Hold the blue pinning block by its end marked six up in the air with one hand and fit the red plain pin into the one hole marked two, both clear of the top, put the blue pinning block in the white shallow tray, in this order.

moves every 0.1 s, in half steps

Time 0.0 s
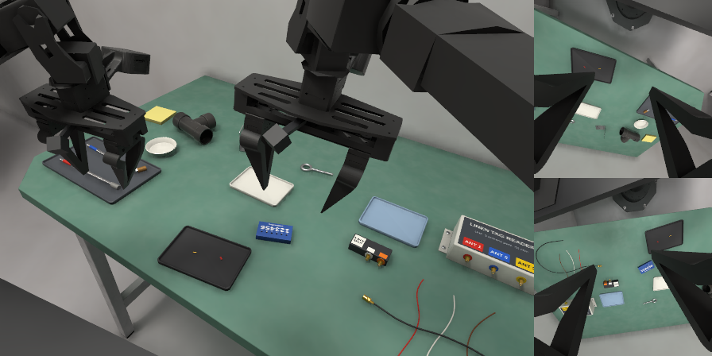C538 R512564321500600499408501539066 L446576344498600500408498539066

R500490502504500501500 L498478500501500494500
R499502506502506500500
R499520516500514500500
R499540530498526500500
R496554542498536500500
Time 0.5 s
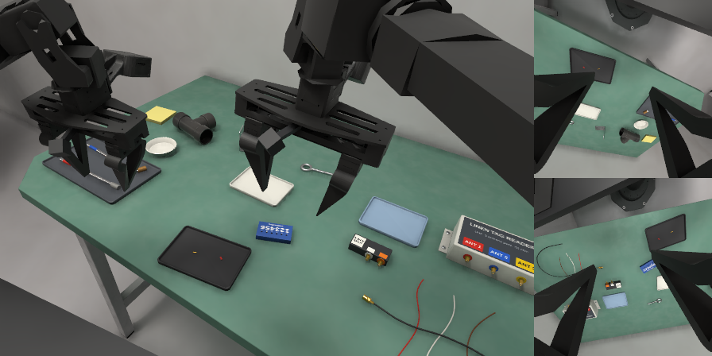C538 R511568324501600498412502547066 L446577344498600500408498539066

R495560550500542500500
R492562553502546500500
R494560556504546501500
R493556560506546501500
R495554562506546501500
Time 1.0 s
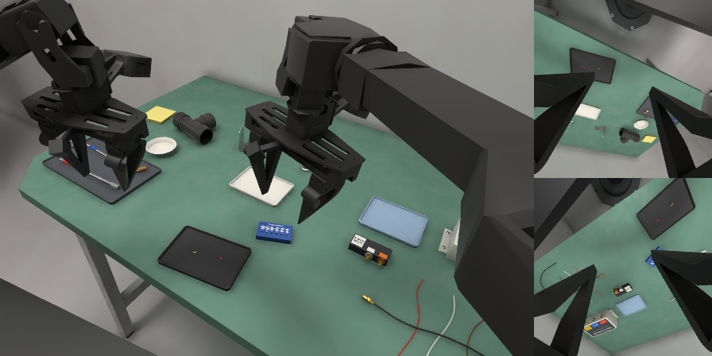C538 R510580335500600498432502573066 L446577344498600500408498539066

R497556562504546501500
R496554564506546501500
R496554564506546501500
R494554566506546501500
R492552566506546501500
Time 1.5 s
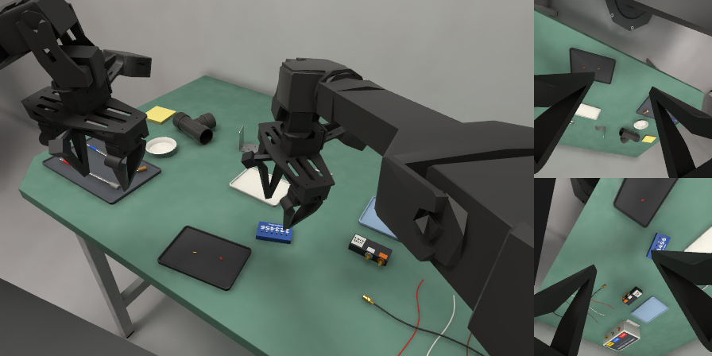C538 R509594346501600498459502591066 L446577344498600500408498539066

R492552568506546501500
R492552566506546501500
R492552566506546501500
R494552564506546501500
R494554566506546501500
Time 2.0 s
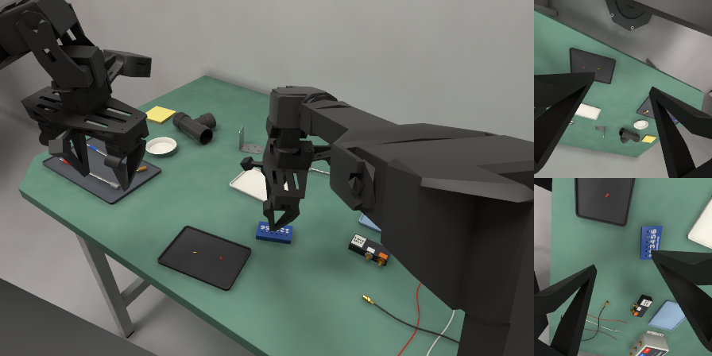C538 R508607357500600498492502600066 L446577344498600500408498539066

R494554566506544501500
R494554568506540501500
R494550568506532501500
R494542564506522501500
R495530558
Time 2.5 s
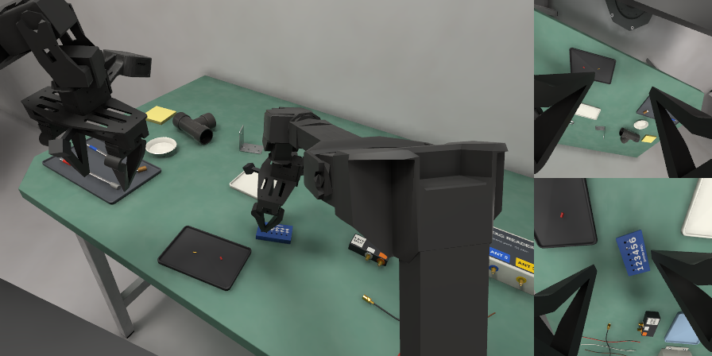C538 R506620367500600499516501599066 L446577344498600500408498539066

R496514544
R499500530
hold
R501486516504500501500
hold
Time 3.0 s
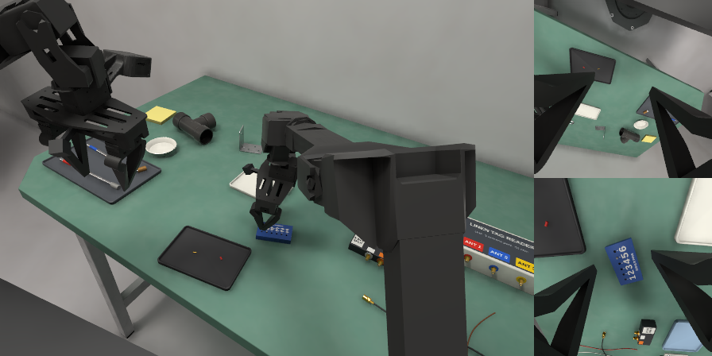C538 R506623371500600499517501599066 L446577344498600500408498539066

hold
R502486511
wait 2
R506498503503496496496
R511510498501490492492
R515524495500488490500
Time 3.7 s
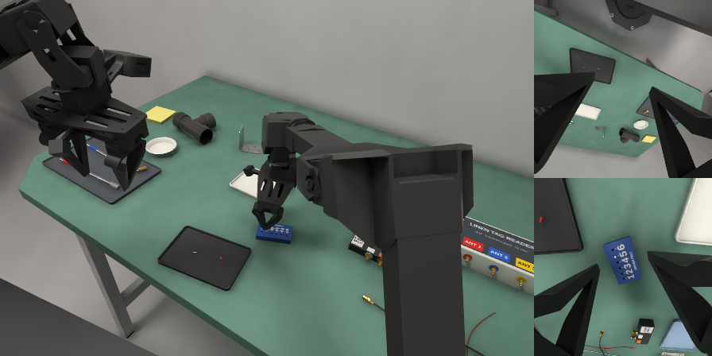C538 R507624371503600499514501599058 L446577344498600500408498539066

R516532493500488488500
R515532497
R512528500
R508520501
R508512503
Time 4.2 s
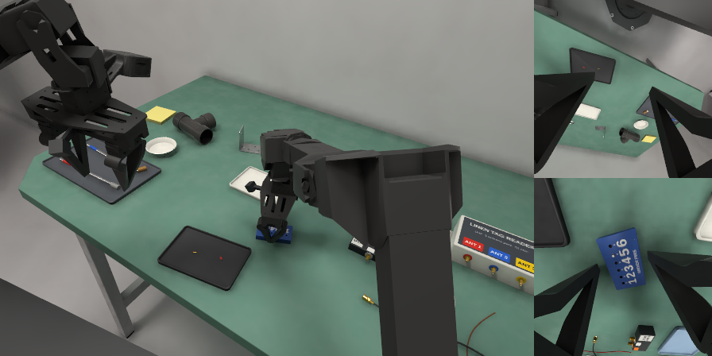C538 R509631369507600498510501599058 L446577344498600500408498539066

hold
hold
hold
hold
hold
R503494505502500500460
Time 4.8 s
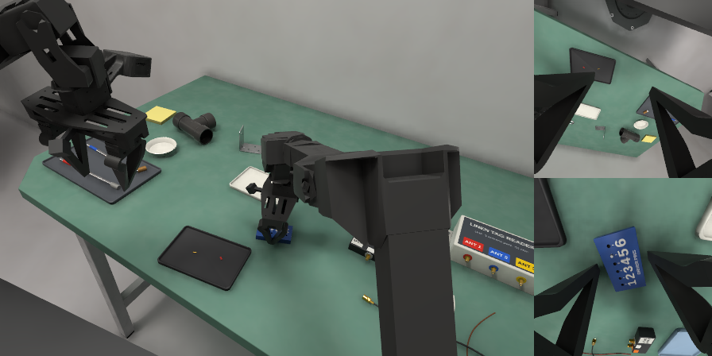C538 R510632370507600498510501599054 L446577344498600500408498539066

R503494505502500500460
R503494505502500500461
hold
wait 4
R496454509506500501500
R485420518510502502500
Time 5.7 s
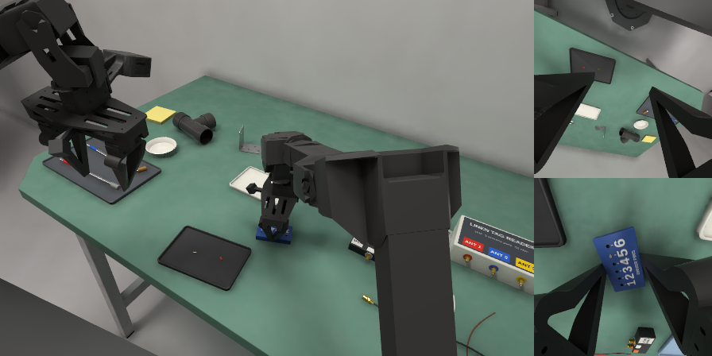C538 R510632370507600498510501599040 L446577344498600500408498539066

R456416527508506501500
R428422540510508502500
R409450540508508501500
R413488533504508501500
R439514521
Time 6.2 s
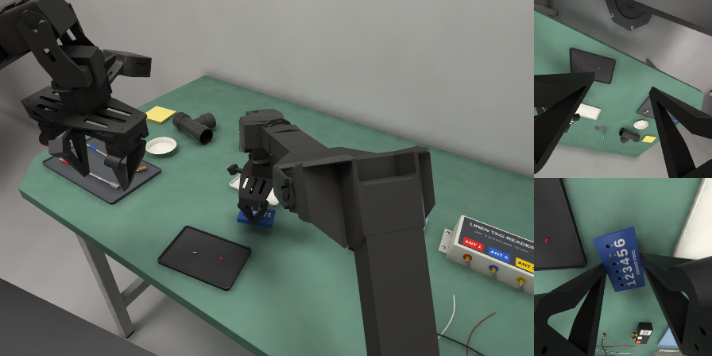C538 R499625374508600498516501599040 L446577344498600500408498539066

R467522514502504500500
R488514510
R496502511
hold
hold
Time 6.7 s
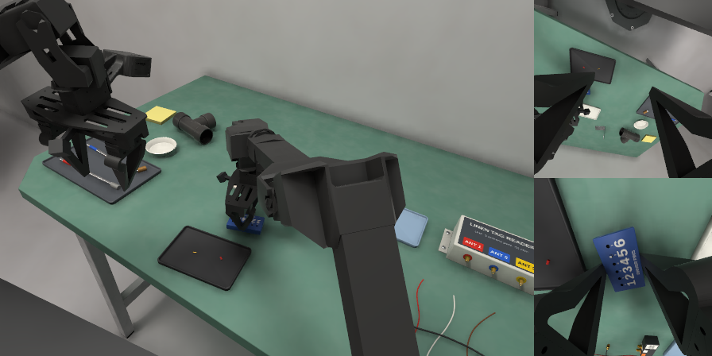C538 R495630374508600497517502598040 L446577344498600500408498539066

R496484513506500503500
R495484517508500503500
R494488519
R494490521508502503500
R496492522508502503500
R496492520
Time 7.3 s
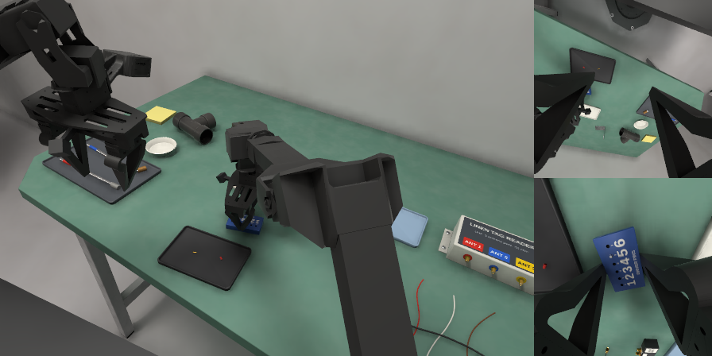C538 R495631375508600497517501598040 L446577344498600500408498539066

R496492520508502503500
R499490518
hold
R499488514
hold
hold
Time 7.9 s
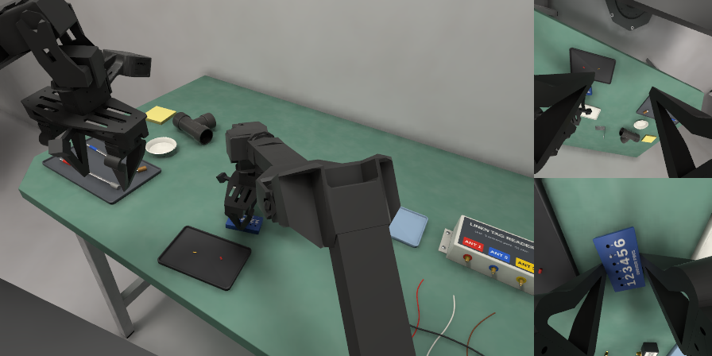C538 R494632376507600498518500598040 L446577344498600500408498539066

R500488512506500503516
hold
hold
hold
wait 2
R494446513508500503500
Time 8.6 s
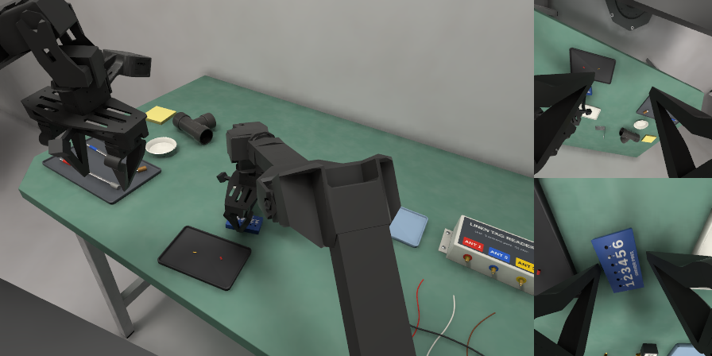C538 R494632377506600499518500598056 L446577344498600500408498539066

R489406518509498504500
R483374517511488504500
R479356512511478506496
R479378502509466506500
R481412492505458505494
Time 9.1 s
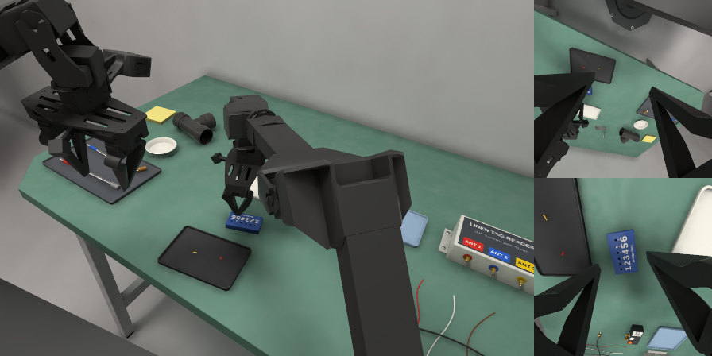C538 R493619376506600499505501600056 L446577344498600500408498539066

R481436490505454505500
R481446490505452505500
R482454489504452503500
R481456490506452503495
R482458489505452505500
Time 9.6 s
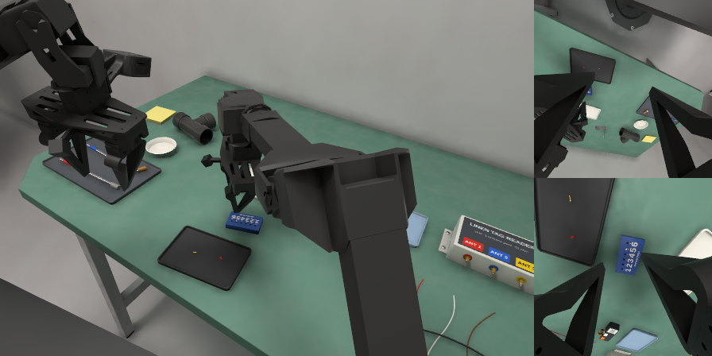C538 R490616374505600499471503596045 L446577344498600500408498539066

R484460489505452505497
R485462491505452505500
R485464491505452505500
R483464491505452505500
R483464491505452505495
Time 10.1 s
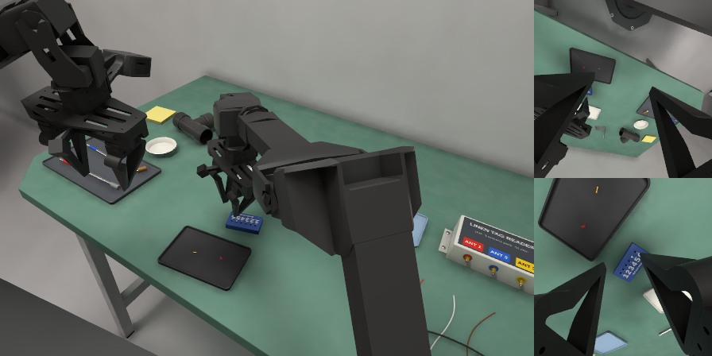C538 R489617370504600498439504579037 L446577344498600500408498539066

R482466489505452505500
R482468489505452505497
R482468489507452505500
R482470489507452505500
R483470491507452507500
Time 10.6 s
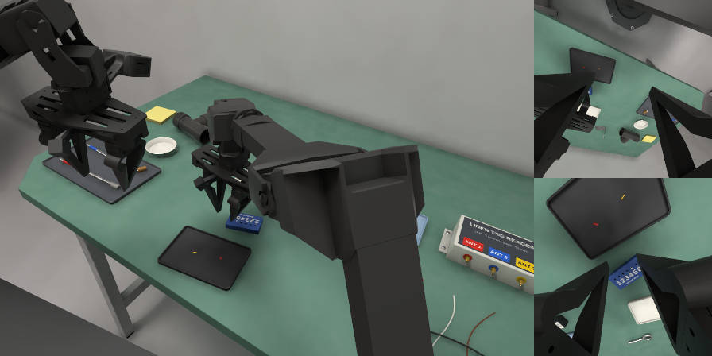C538 R486618367503600497416504554034 L446577344498600500408498539066

R484470489505452507495
R484472489505452505500
R484470487505452505500
R484470487507452505500
R484470485507452505495
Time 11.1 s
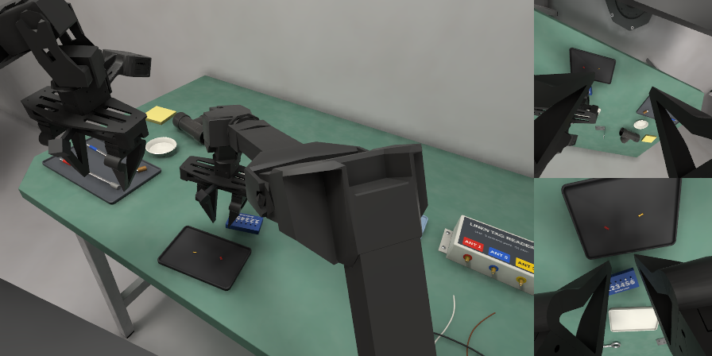C538 R485619363502600496402503521024 L446577344498600500408498539066

R486472487507452505500
R486472487505452507500
R486472487505452507500
R486470487505452507495
R486472487507452505500
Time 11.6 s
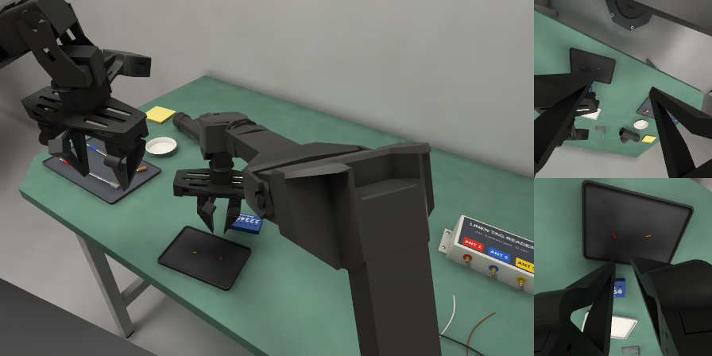C538 R483620360501600495401501486019 L446577344498600500408498539066

R486472487507454505500
R486472487507458505500
R487472492507464505497
R491470494507470505500
R490470498507478505500
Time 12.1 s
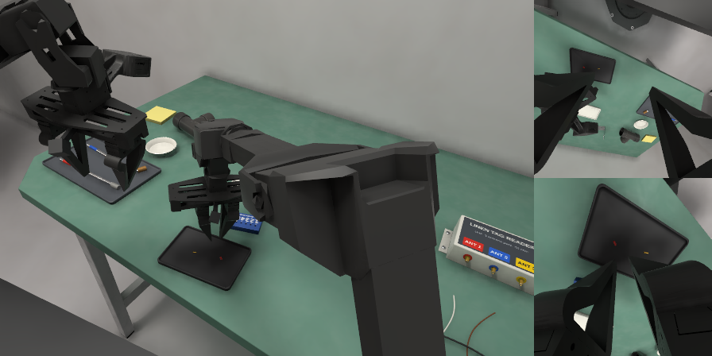C538 R482621356501600495408499460016 L446577344498600500408498539066

hold
hold
hold
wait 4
R498492502504492499500
R502514498503488494497
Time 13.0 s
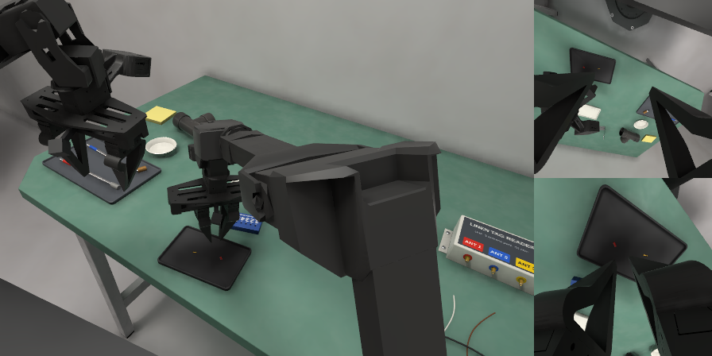C538 R482621356502600495410499456015 L446577344498600500408498539066

R507532497504484489500
R507544495503484486500
R505542497504486491500
R502532500503492494500
R500520502
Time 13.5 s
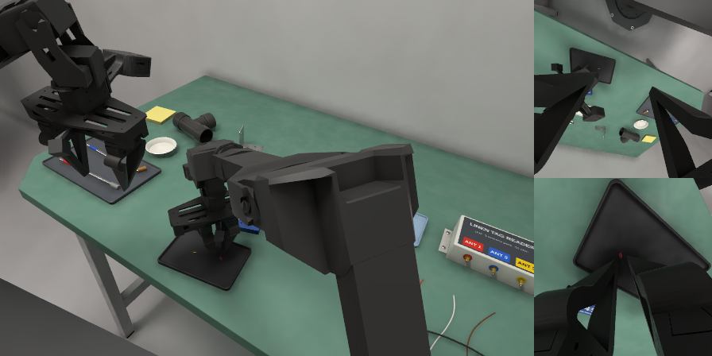C538 R484630355509600496415506448013 L446577344498600500408498539066

R499510504502498498500
hold
hold
hold
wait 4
R493494505502500502500
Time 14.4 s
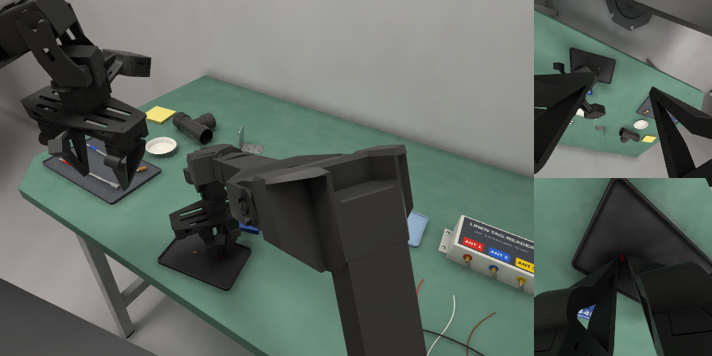C538 R484631355510599496415506448013 L446577344498600500408498539066

R493494507504500503497
R491494506
R491494506
hold
R493494505502500502500
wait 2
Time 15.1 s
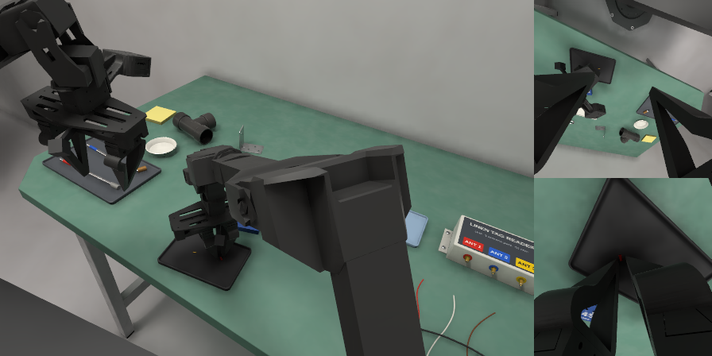C538 R484632355509600497415506448010 L446577344498600500408498539066

hold
hold
hold
R495492505502500502491
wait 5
R501452514506500503500 L506492503497508493500
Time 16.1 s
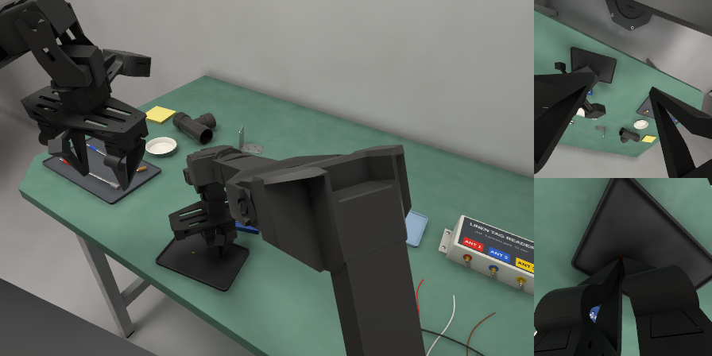C538 R483632355509600496415506448002 L446577344498600500408498539066

R508414524509500506500 L513510504493516493500
R523380529513502506500 L524522504490528490500
R535360533521504510500 L531524508486534485500
R542378538528508513500 L537528507485540481500
R543408544537512519500 L540534505484542479500
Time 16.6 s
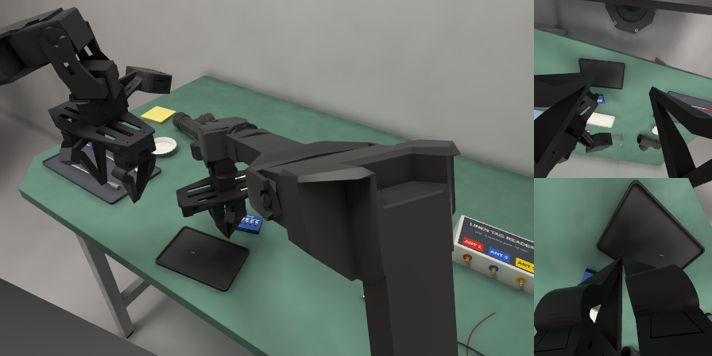C538 R488618358507600501414506449002 L450582344502600493418506557066

R540438546543514520500 L540534505484542477500
R538452548547514523500 L542532506484540477500
R534458547549514521500 L542530506484538475500
R532460545549514521500 L542530506485538473500
R535458543549514521500 L542530506487538469500
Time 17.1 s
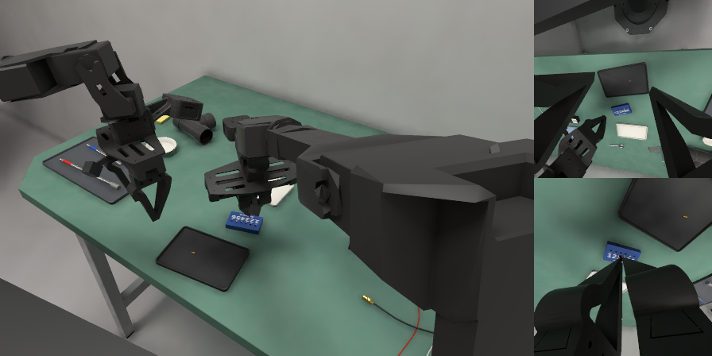C538 R496613366496596528409508459002 L458591345513597480441524577066

R538454539549514519500 L543528508488536467500
R542450536551516520500 L545528512490536466500
R543448532551516520500 L544528516490534464500
R544446526552514518500 L543526520493532462500
R545442522550514517500 L543524522495530460500
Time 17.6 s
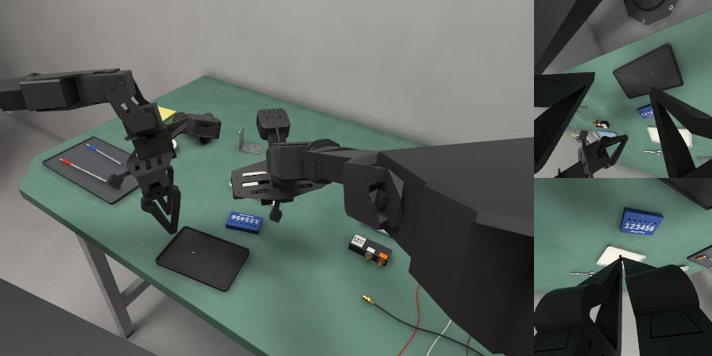C538 R504610372489582556405508471002 L466599346527591468471540587066

R546438515550516517500 L542522526497528459500
R549434511550516517500 L541522530500526457500
R548430503550516515500 L540522536502522456500
R549428499550514513500 L541524542504520454500
R550424491553514512500 L540524550508516455500
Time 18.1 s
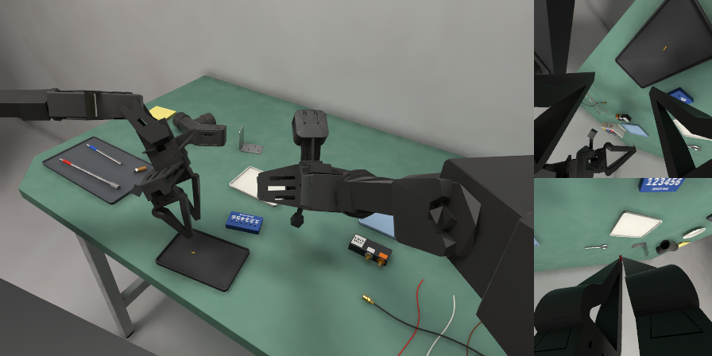C538 R513603373489561578402505482002 L474606352544581461502543590066

R557424486553516512500 L538524558513514454500
R559422476553516512500 L537526566518510455500
R556420470551514511500 L533528573522506455500
R552422463549514509500 L528530582526502458500
R546426460545512508500 L521530587530500461500
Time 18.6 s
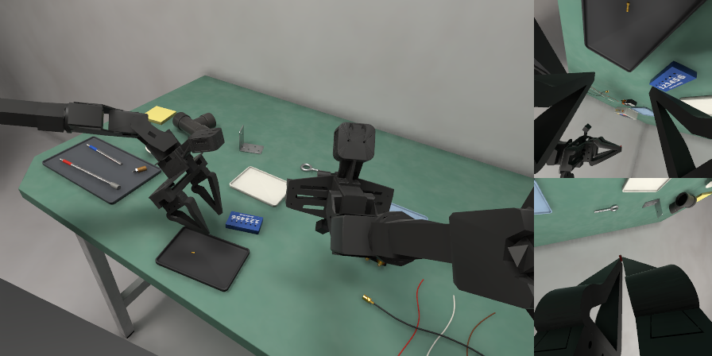C538 R524592368495533594400501494002 L481614364563570465523526594066

R539434462540510505500 L513528586528498467500
R532444469532508504500 L508526579527494474500
R522456480522506502500 L505518564522494480500
L503510549517494485500
L502502531
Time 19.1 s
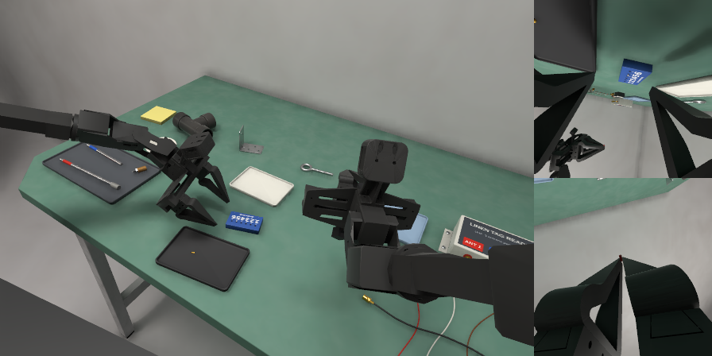C538 R529586362499517599400500499002 L482621378574563478526503597066

L503494519505496495500
hold
hold
hold
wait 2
L514486501498498500496
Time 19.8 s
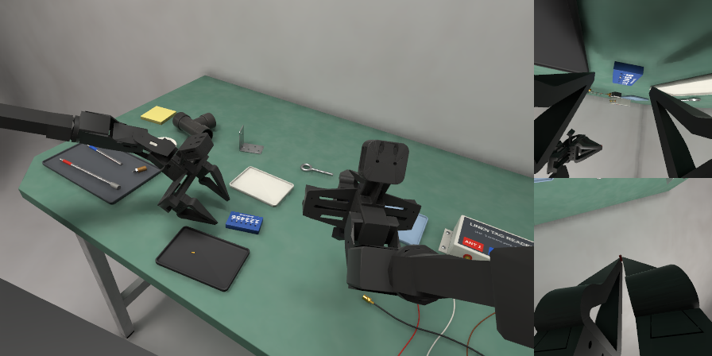C538 R530585362499516599400500499002 L482622380575563480525501597066

L527486499495496503492
L539490497495496505500
L544494494495498505500
L538502491
L528506493
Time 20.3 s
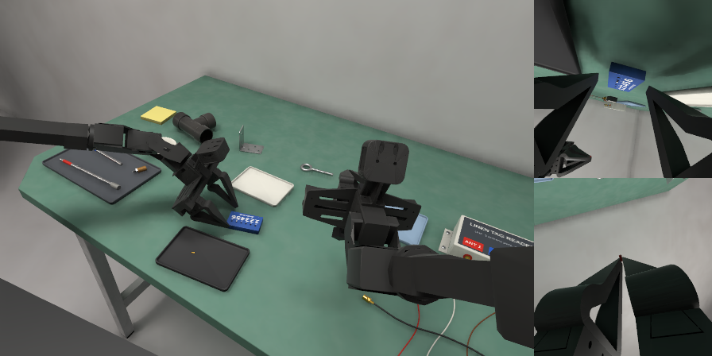C538 R529585362499516599400500499002 L487626380572566479521508597058

L521500498
L514492501
L512482502
hold
hold
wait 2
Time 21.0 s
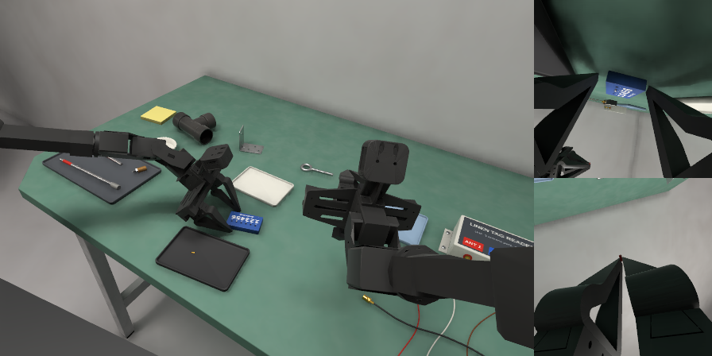C538 R530585362499516599400500499002 L488629380572566479522508597058

L510476500501500496460
L510476500501500496460
L508478499501500496461
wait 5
R479486514504496501500 L501446504
R454494528504490501500 L494416511503498494500
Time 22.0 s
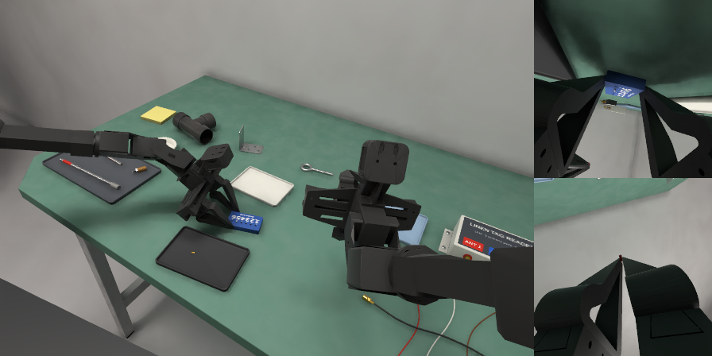C538 R529585362499516599400500499002 L488629380572567479521508597040

R421500544502484498500 L483386515503496494500
R399502553502478498500 L476356522504490491500
R390496555504476499500 L466340528504484489500
R388492557504476501500 L456344531504478489500
R390490559504476501500 L448354531504472491500
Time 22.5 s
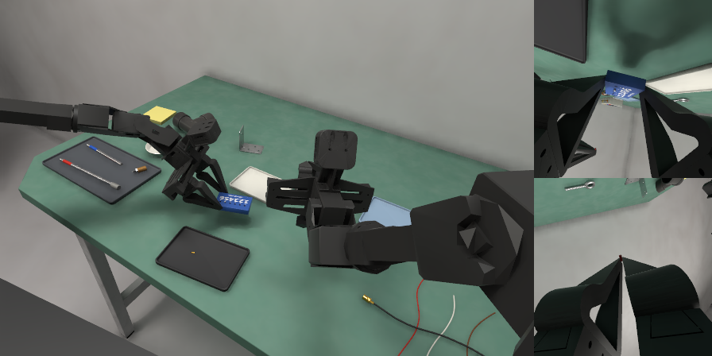C538 R512588371486517598401500486002 L481616382572568483515509599040

R390492559504476501500 L444362530503470492500
R390492557504476501500 L448372527505472493500
R390494555504478501500 L455384522505476493500
R398492548502480500500 L464398518506480491500
R409492542504482501500 L473412515506484491500
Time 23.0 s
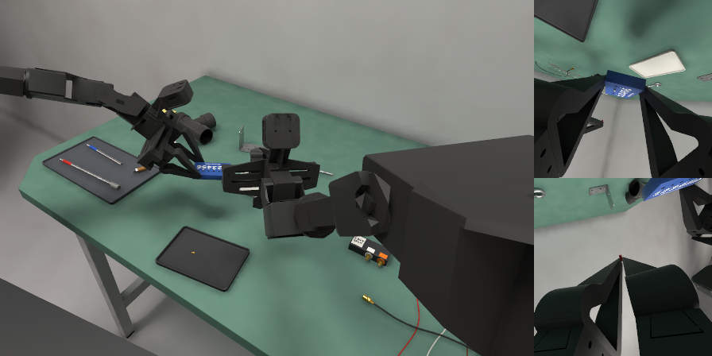C538 R491590381471518594404500471002 L471601386572569496497509600040

R426488535504484503500 L484424511
R446486529504488503500
R465482522
hold
L501444506
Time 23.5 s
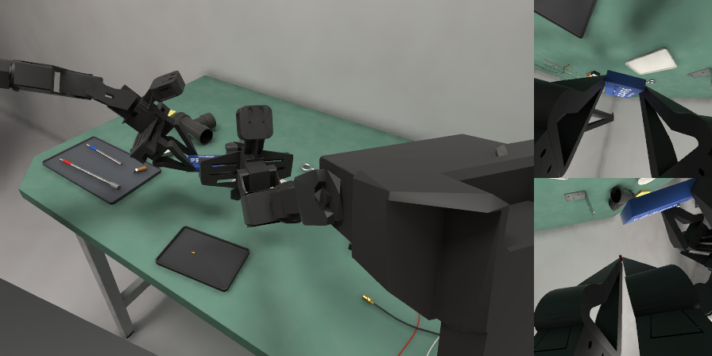C538 R481591386464518592407500464002 L469599387572569499493508599040

hold
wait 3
R485486503506498499500 L503448505504498491500
R476490500507498497500 L505452505
R464492495509498496500 L505454505
R454492494509498496500 L505454505503500492500
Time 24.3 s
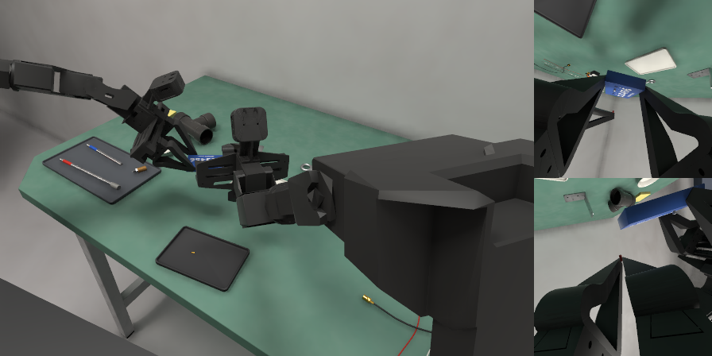C538 R479592386464518592407502463002 L469599387572569500493508599040

R454494494509498496500
R458496494509498496500
R468496498
R476496500
R483492503
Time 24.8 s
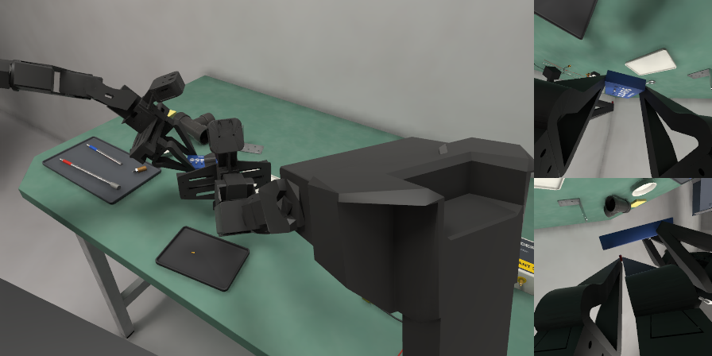C538 R472596383464518592408507462002 L468599387572569499493508599040

hold
R493484507
hold
hold
hold
hold
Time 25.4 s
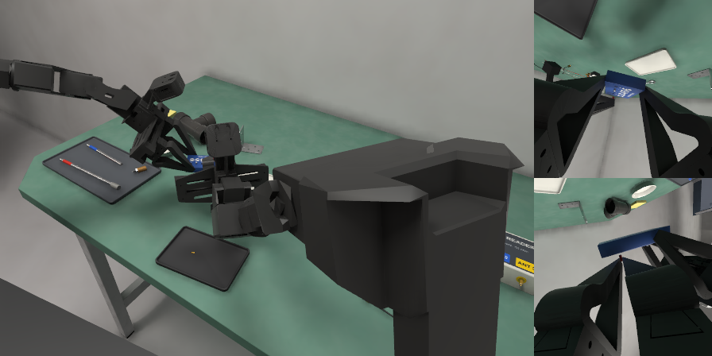C538 R471597383464518592408507463002 L468599387572569499493508599040

hold
hold
R493478503504498501500
R492478501504498499500 L507454505
hold
R494476501504498499500
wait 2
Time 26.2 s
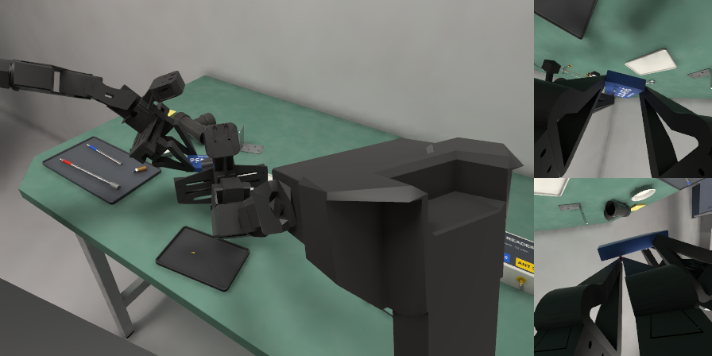C538 R471598383464520591408508462002 L468599387572569499493508599040

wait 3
R497472504506500503500
R497474504503500505500
R497474504504500503500
R496476501
R497474504
R499474504504500503500
R497476504
R495478503504498501500
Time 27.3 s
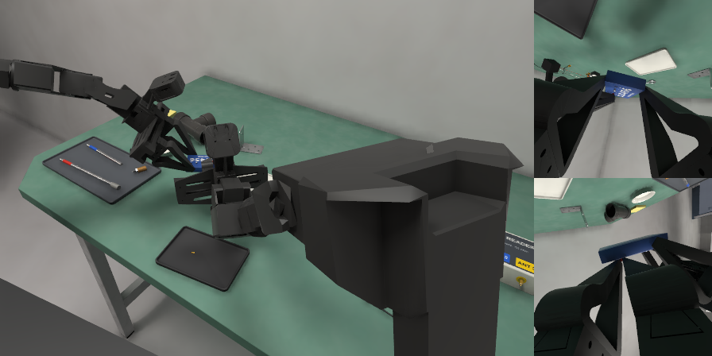C538 R471598383464521591408507462002 L468599387572569499493508599040

hold
hold
hold
hold
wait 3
R495474503506498501510
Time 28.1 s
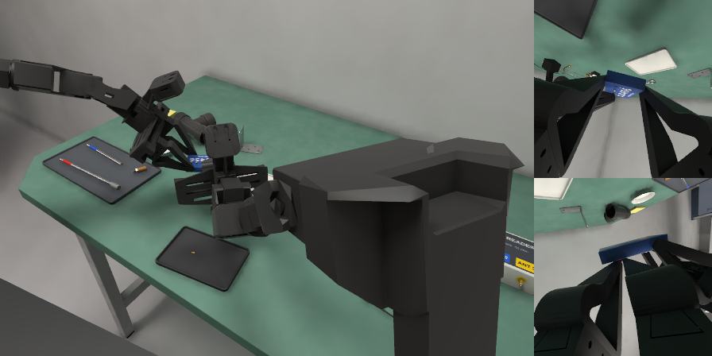C538 R471598383464521591408508461004 L468599387572569499493508599040

R495474503506498501508
hold
R497476504504500503500
hold
hold
R497474504
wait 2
R500452498504498501500
R503432492502492498505
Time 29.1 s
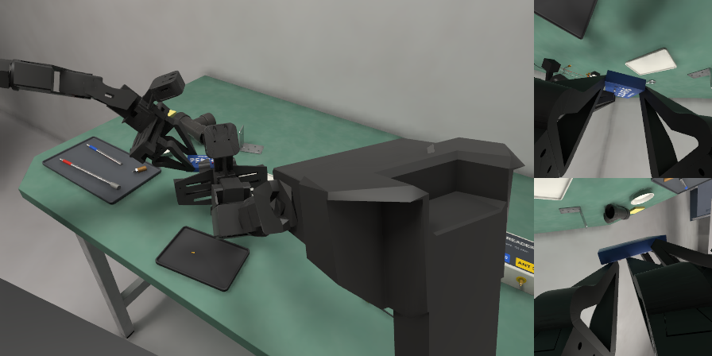C538 R471598383463522590408508461010 L468599387572569499493508599040

R506418489499482494500
R512420492496474489512 L507456505
R521450498491470482500 L511466508502504490500
R528478505488468477507 L512476510502512490500
R528494511486468475500 L516486513502520490500
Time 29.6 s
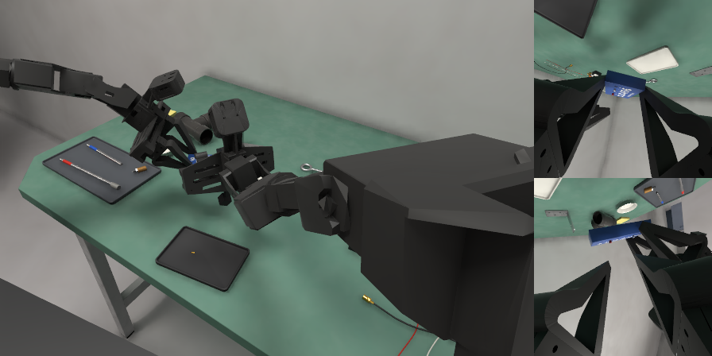C538 R472594380451534580417508445031 L469598387573568498496507600040

R528502511487466473507 L518496513501526492500
R526508511489464472500 L518496513500530490500
R526514511487462471508 L521496510500534490500
R524514511487460471500 L521496508500534490500
R527512509485460471507 L521496508500534490500
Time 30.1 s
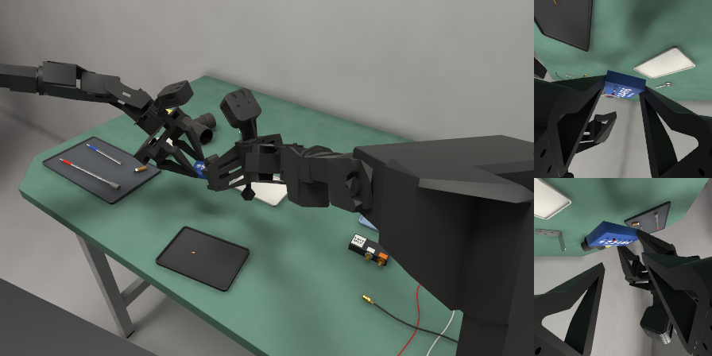C538 R478599381441552561432509427046 L471603388572567482519506598040

R529512509485460473500 L519492506500532490500
R531512508485462473505 L517490505500528490500
R531512510486466477500 L515486505500522490500
R531508510488470479500 L513482504501516492500
R527510509489476484500 L511478504501510492500
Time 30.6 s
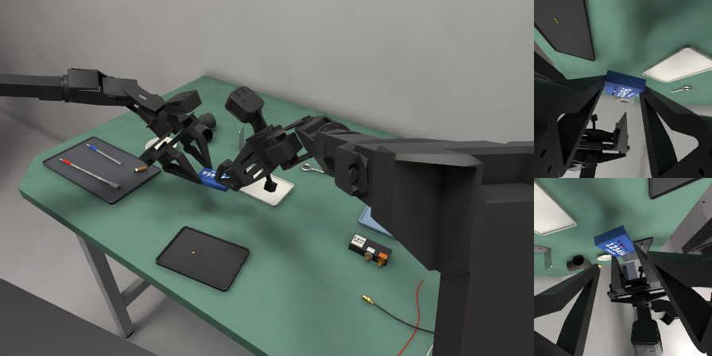C538 R483604381438569537454507411058 L473607389569565468537506593040

R523510508492482486500
R517506507498488491500
hold
hold
hold
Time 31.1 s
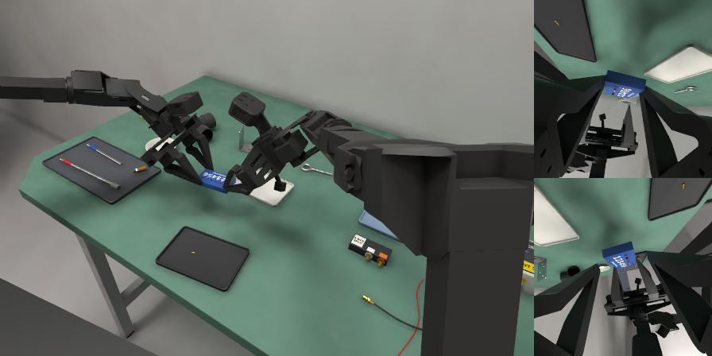C538 R486608381440575528462505407058 L474607388568565466539506592040

hold
R494488513504498499500
R487492516504496499500
R480500519505496497500
R474504520505494497497
R474506518504496499500
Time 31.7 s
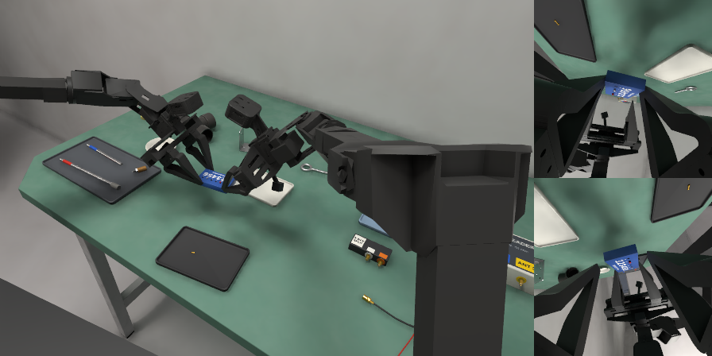C538 R484610383441576527464505407055 L474607388568565466539506592040

R476504518
R483498517
hold
hold
hold
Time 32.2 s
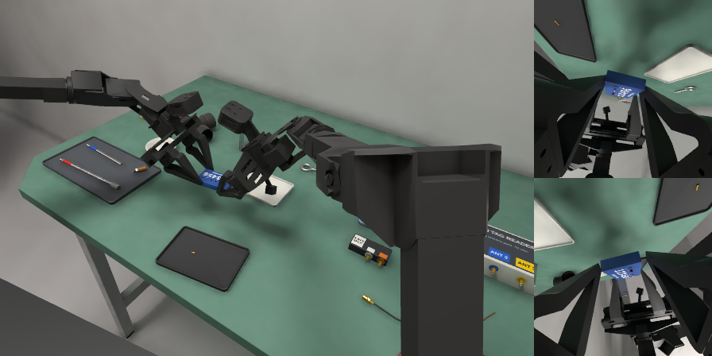C538 R482614384441576526465505406055 L474607388568565466539506592040

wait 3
R494476513505502505497
R492472513505504507493
R490468512507504507500
R492466513507504507500
hold
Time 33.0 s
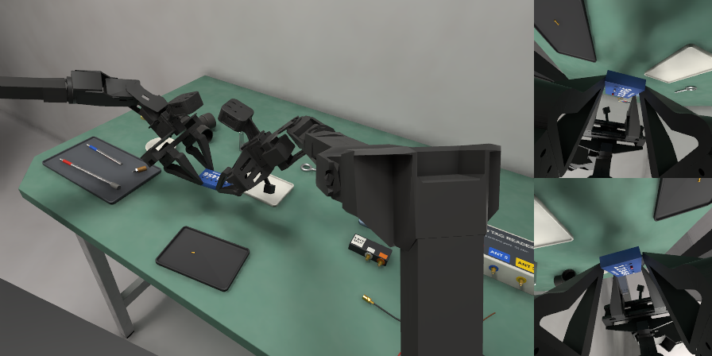C538 R481613385439575527464505407048 L474607388568565466539506592040

R494470509
hold
hold
R497472508506500503460
R497472508506500503460
R497472508506500503460
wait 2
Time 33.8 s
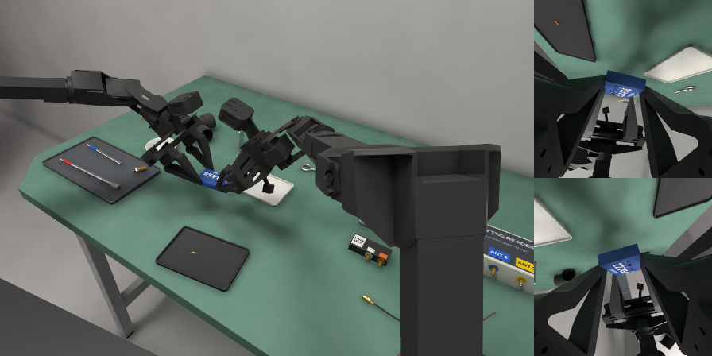C538 R481612385439574527463504407040 L474607388569565466539506592040

R499472508506500501461
hold
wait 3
L507472505501500494518
hold
hold
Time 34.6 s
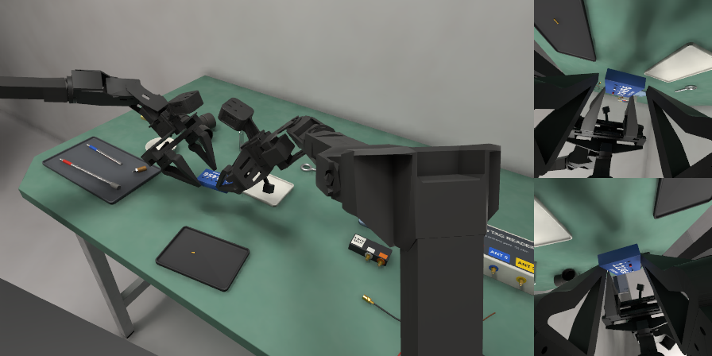C538 R481612385439574527463504407040 L474607388569564466540506592058

L505474505
L499462508501500494500
L488438512501500492500
R505476515506502503500 L472416519
R517486528506506503500 L456392527
R535496543504510503500 L450378531
R554506559504514503500 L448384531506498491500
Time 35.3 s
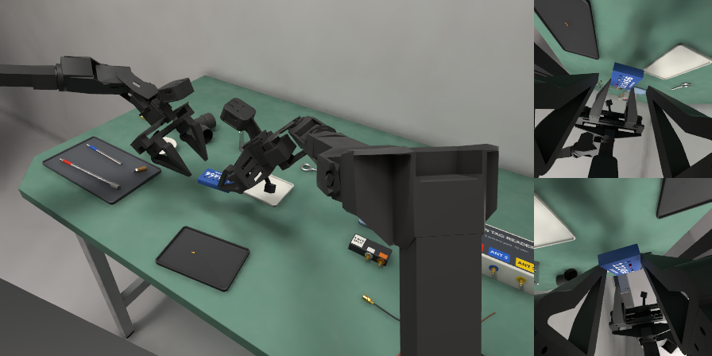C538 R482613386439574528462504407040 L468601391568564465540507591058

R568510571506516503500 L451398526
R576510575506516501500 L460410517
R573510576506516501500 L472424511
R568508575506516501500
R558512570506514503500
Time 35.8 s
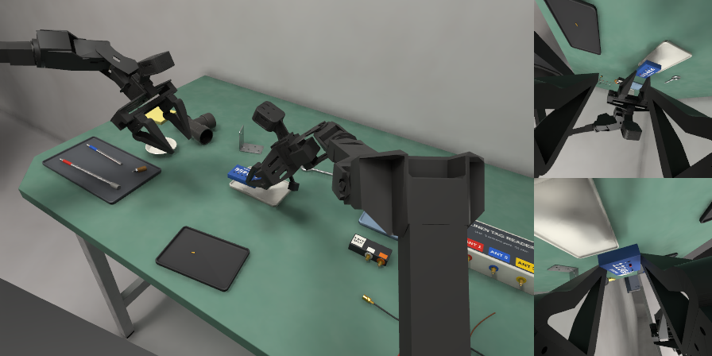C538 R496620399442574535452504412040 L461593395569564466539507592058

R548518560
R538518546506506501500 L498450500
R526514533
R516502525
hold
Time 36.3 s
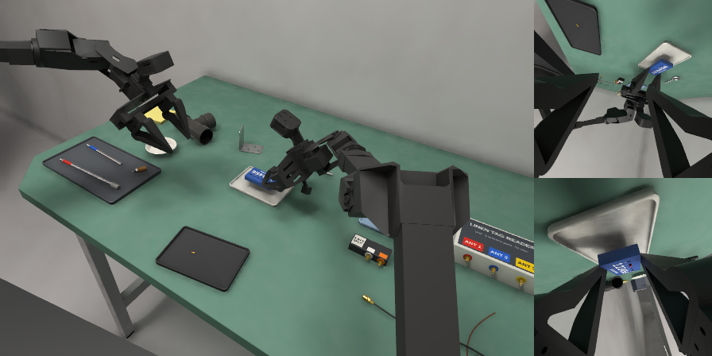C538 R504628406444574537448504414040 L461593395569564466539507592058

hold
hold
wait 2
R502480511
R502486511
R502494509
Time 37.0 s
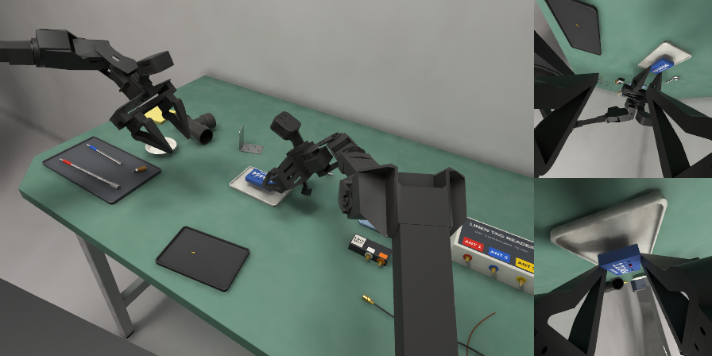C538 R504629406444574537449504414040 L461593395569564466539507592058

R501500508504502503500
R501504506
R501504506
R501500506
R501496506
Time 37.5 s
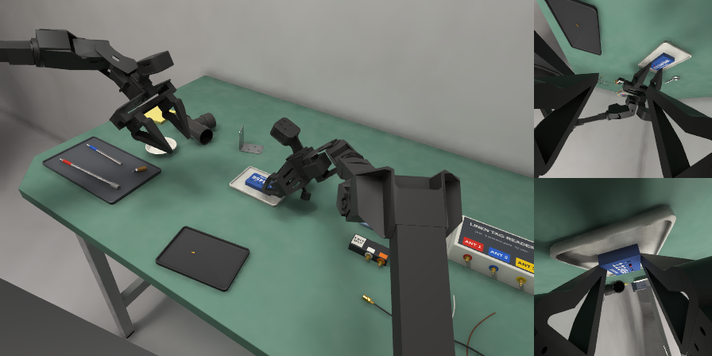C538 R504632407443573538449504414040 L461593395569564466539507592058

R501492506
hold
hold
R503492505502502500511
hold
hold
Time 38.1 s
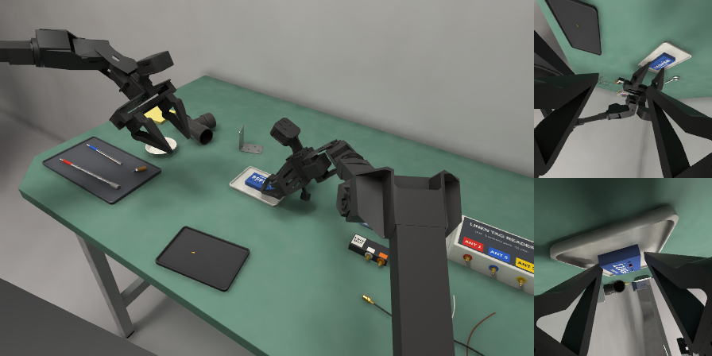C538 R503632407443573538448504414051 L461593395569564466539507592058

hold
R503470507504500501500
R505436507506500501500
R511402504
R522370502
R533352498
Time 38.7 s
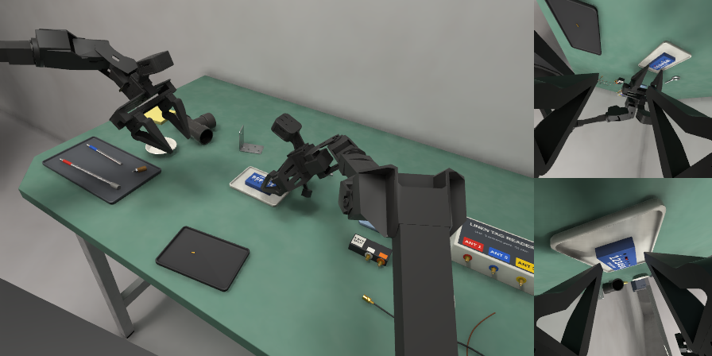C538 R504628406443573537449503414051 L461592395569564466539507592058

R540358491
R539376487510502500500
R531394487
R520412491
hold
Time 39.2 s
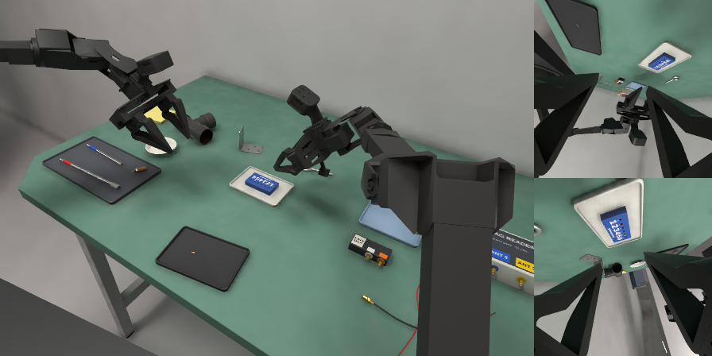C538 R510612403443573538448504415051 L461592395569564466539507592058

R504444501
hold
hold
hold
hold
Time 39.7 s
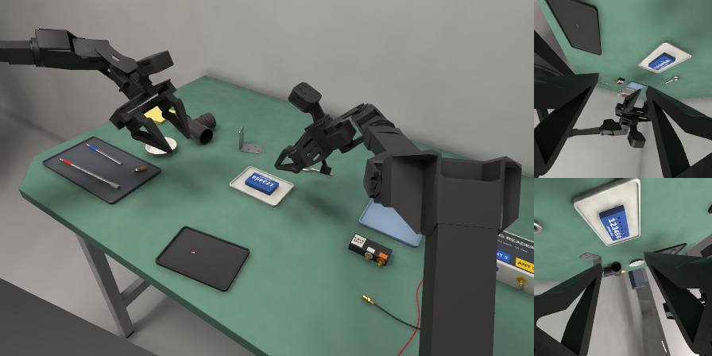C538 R511611402443573538448504415051 L461592395569564466539507592058

hold
hold
hold
hold
hold
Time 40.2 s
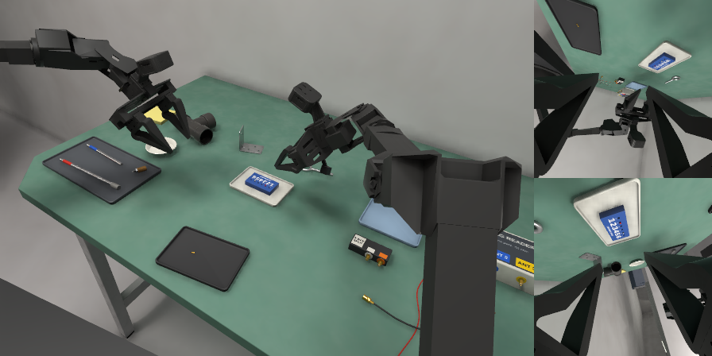C538 R511611402443573538448504415051 L461592395569564466539507592058

done
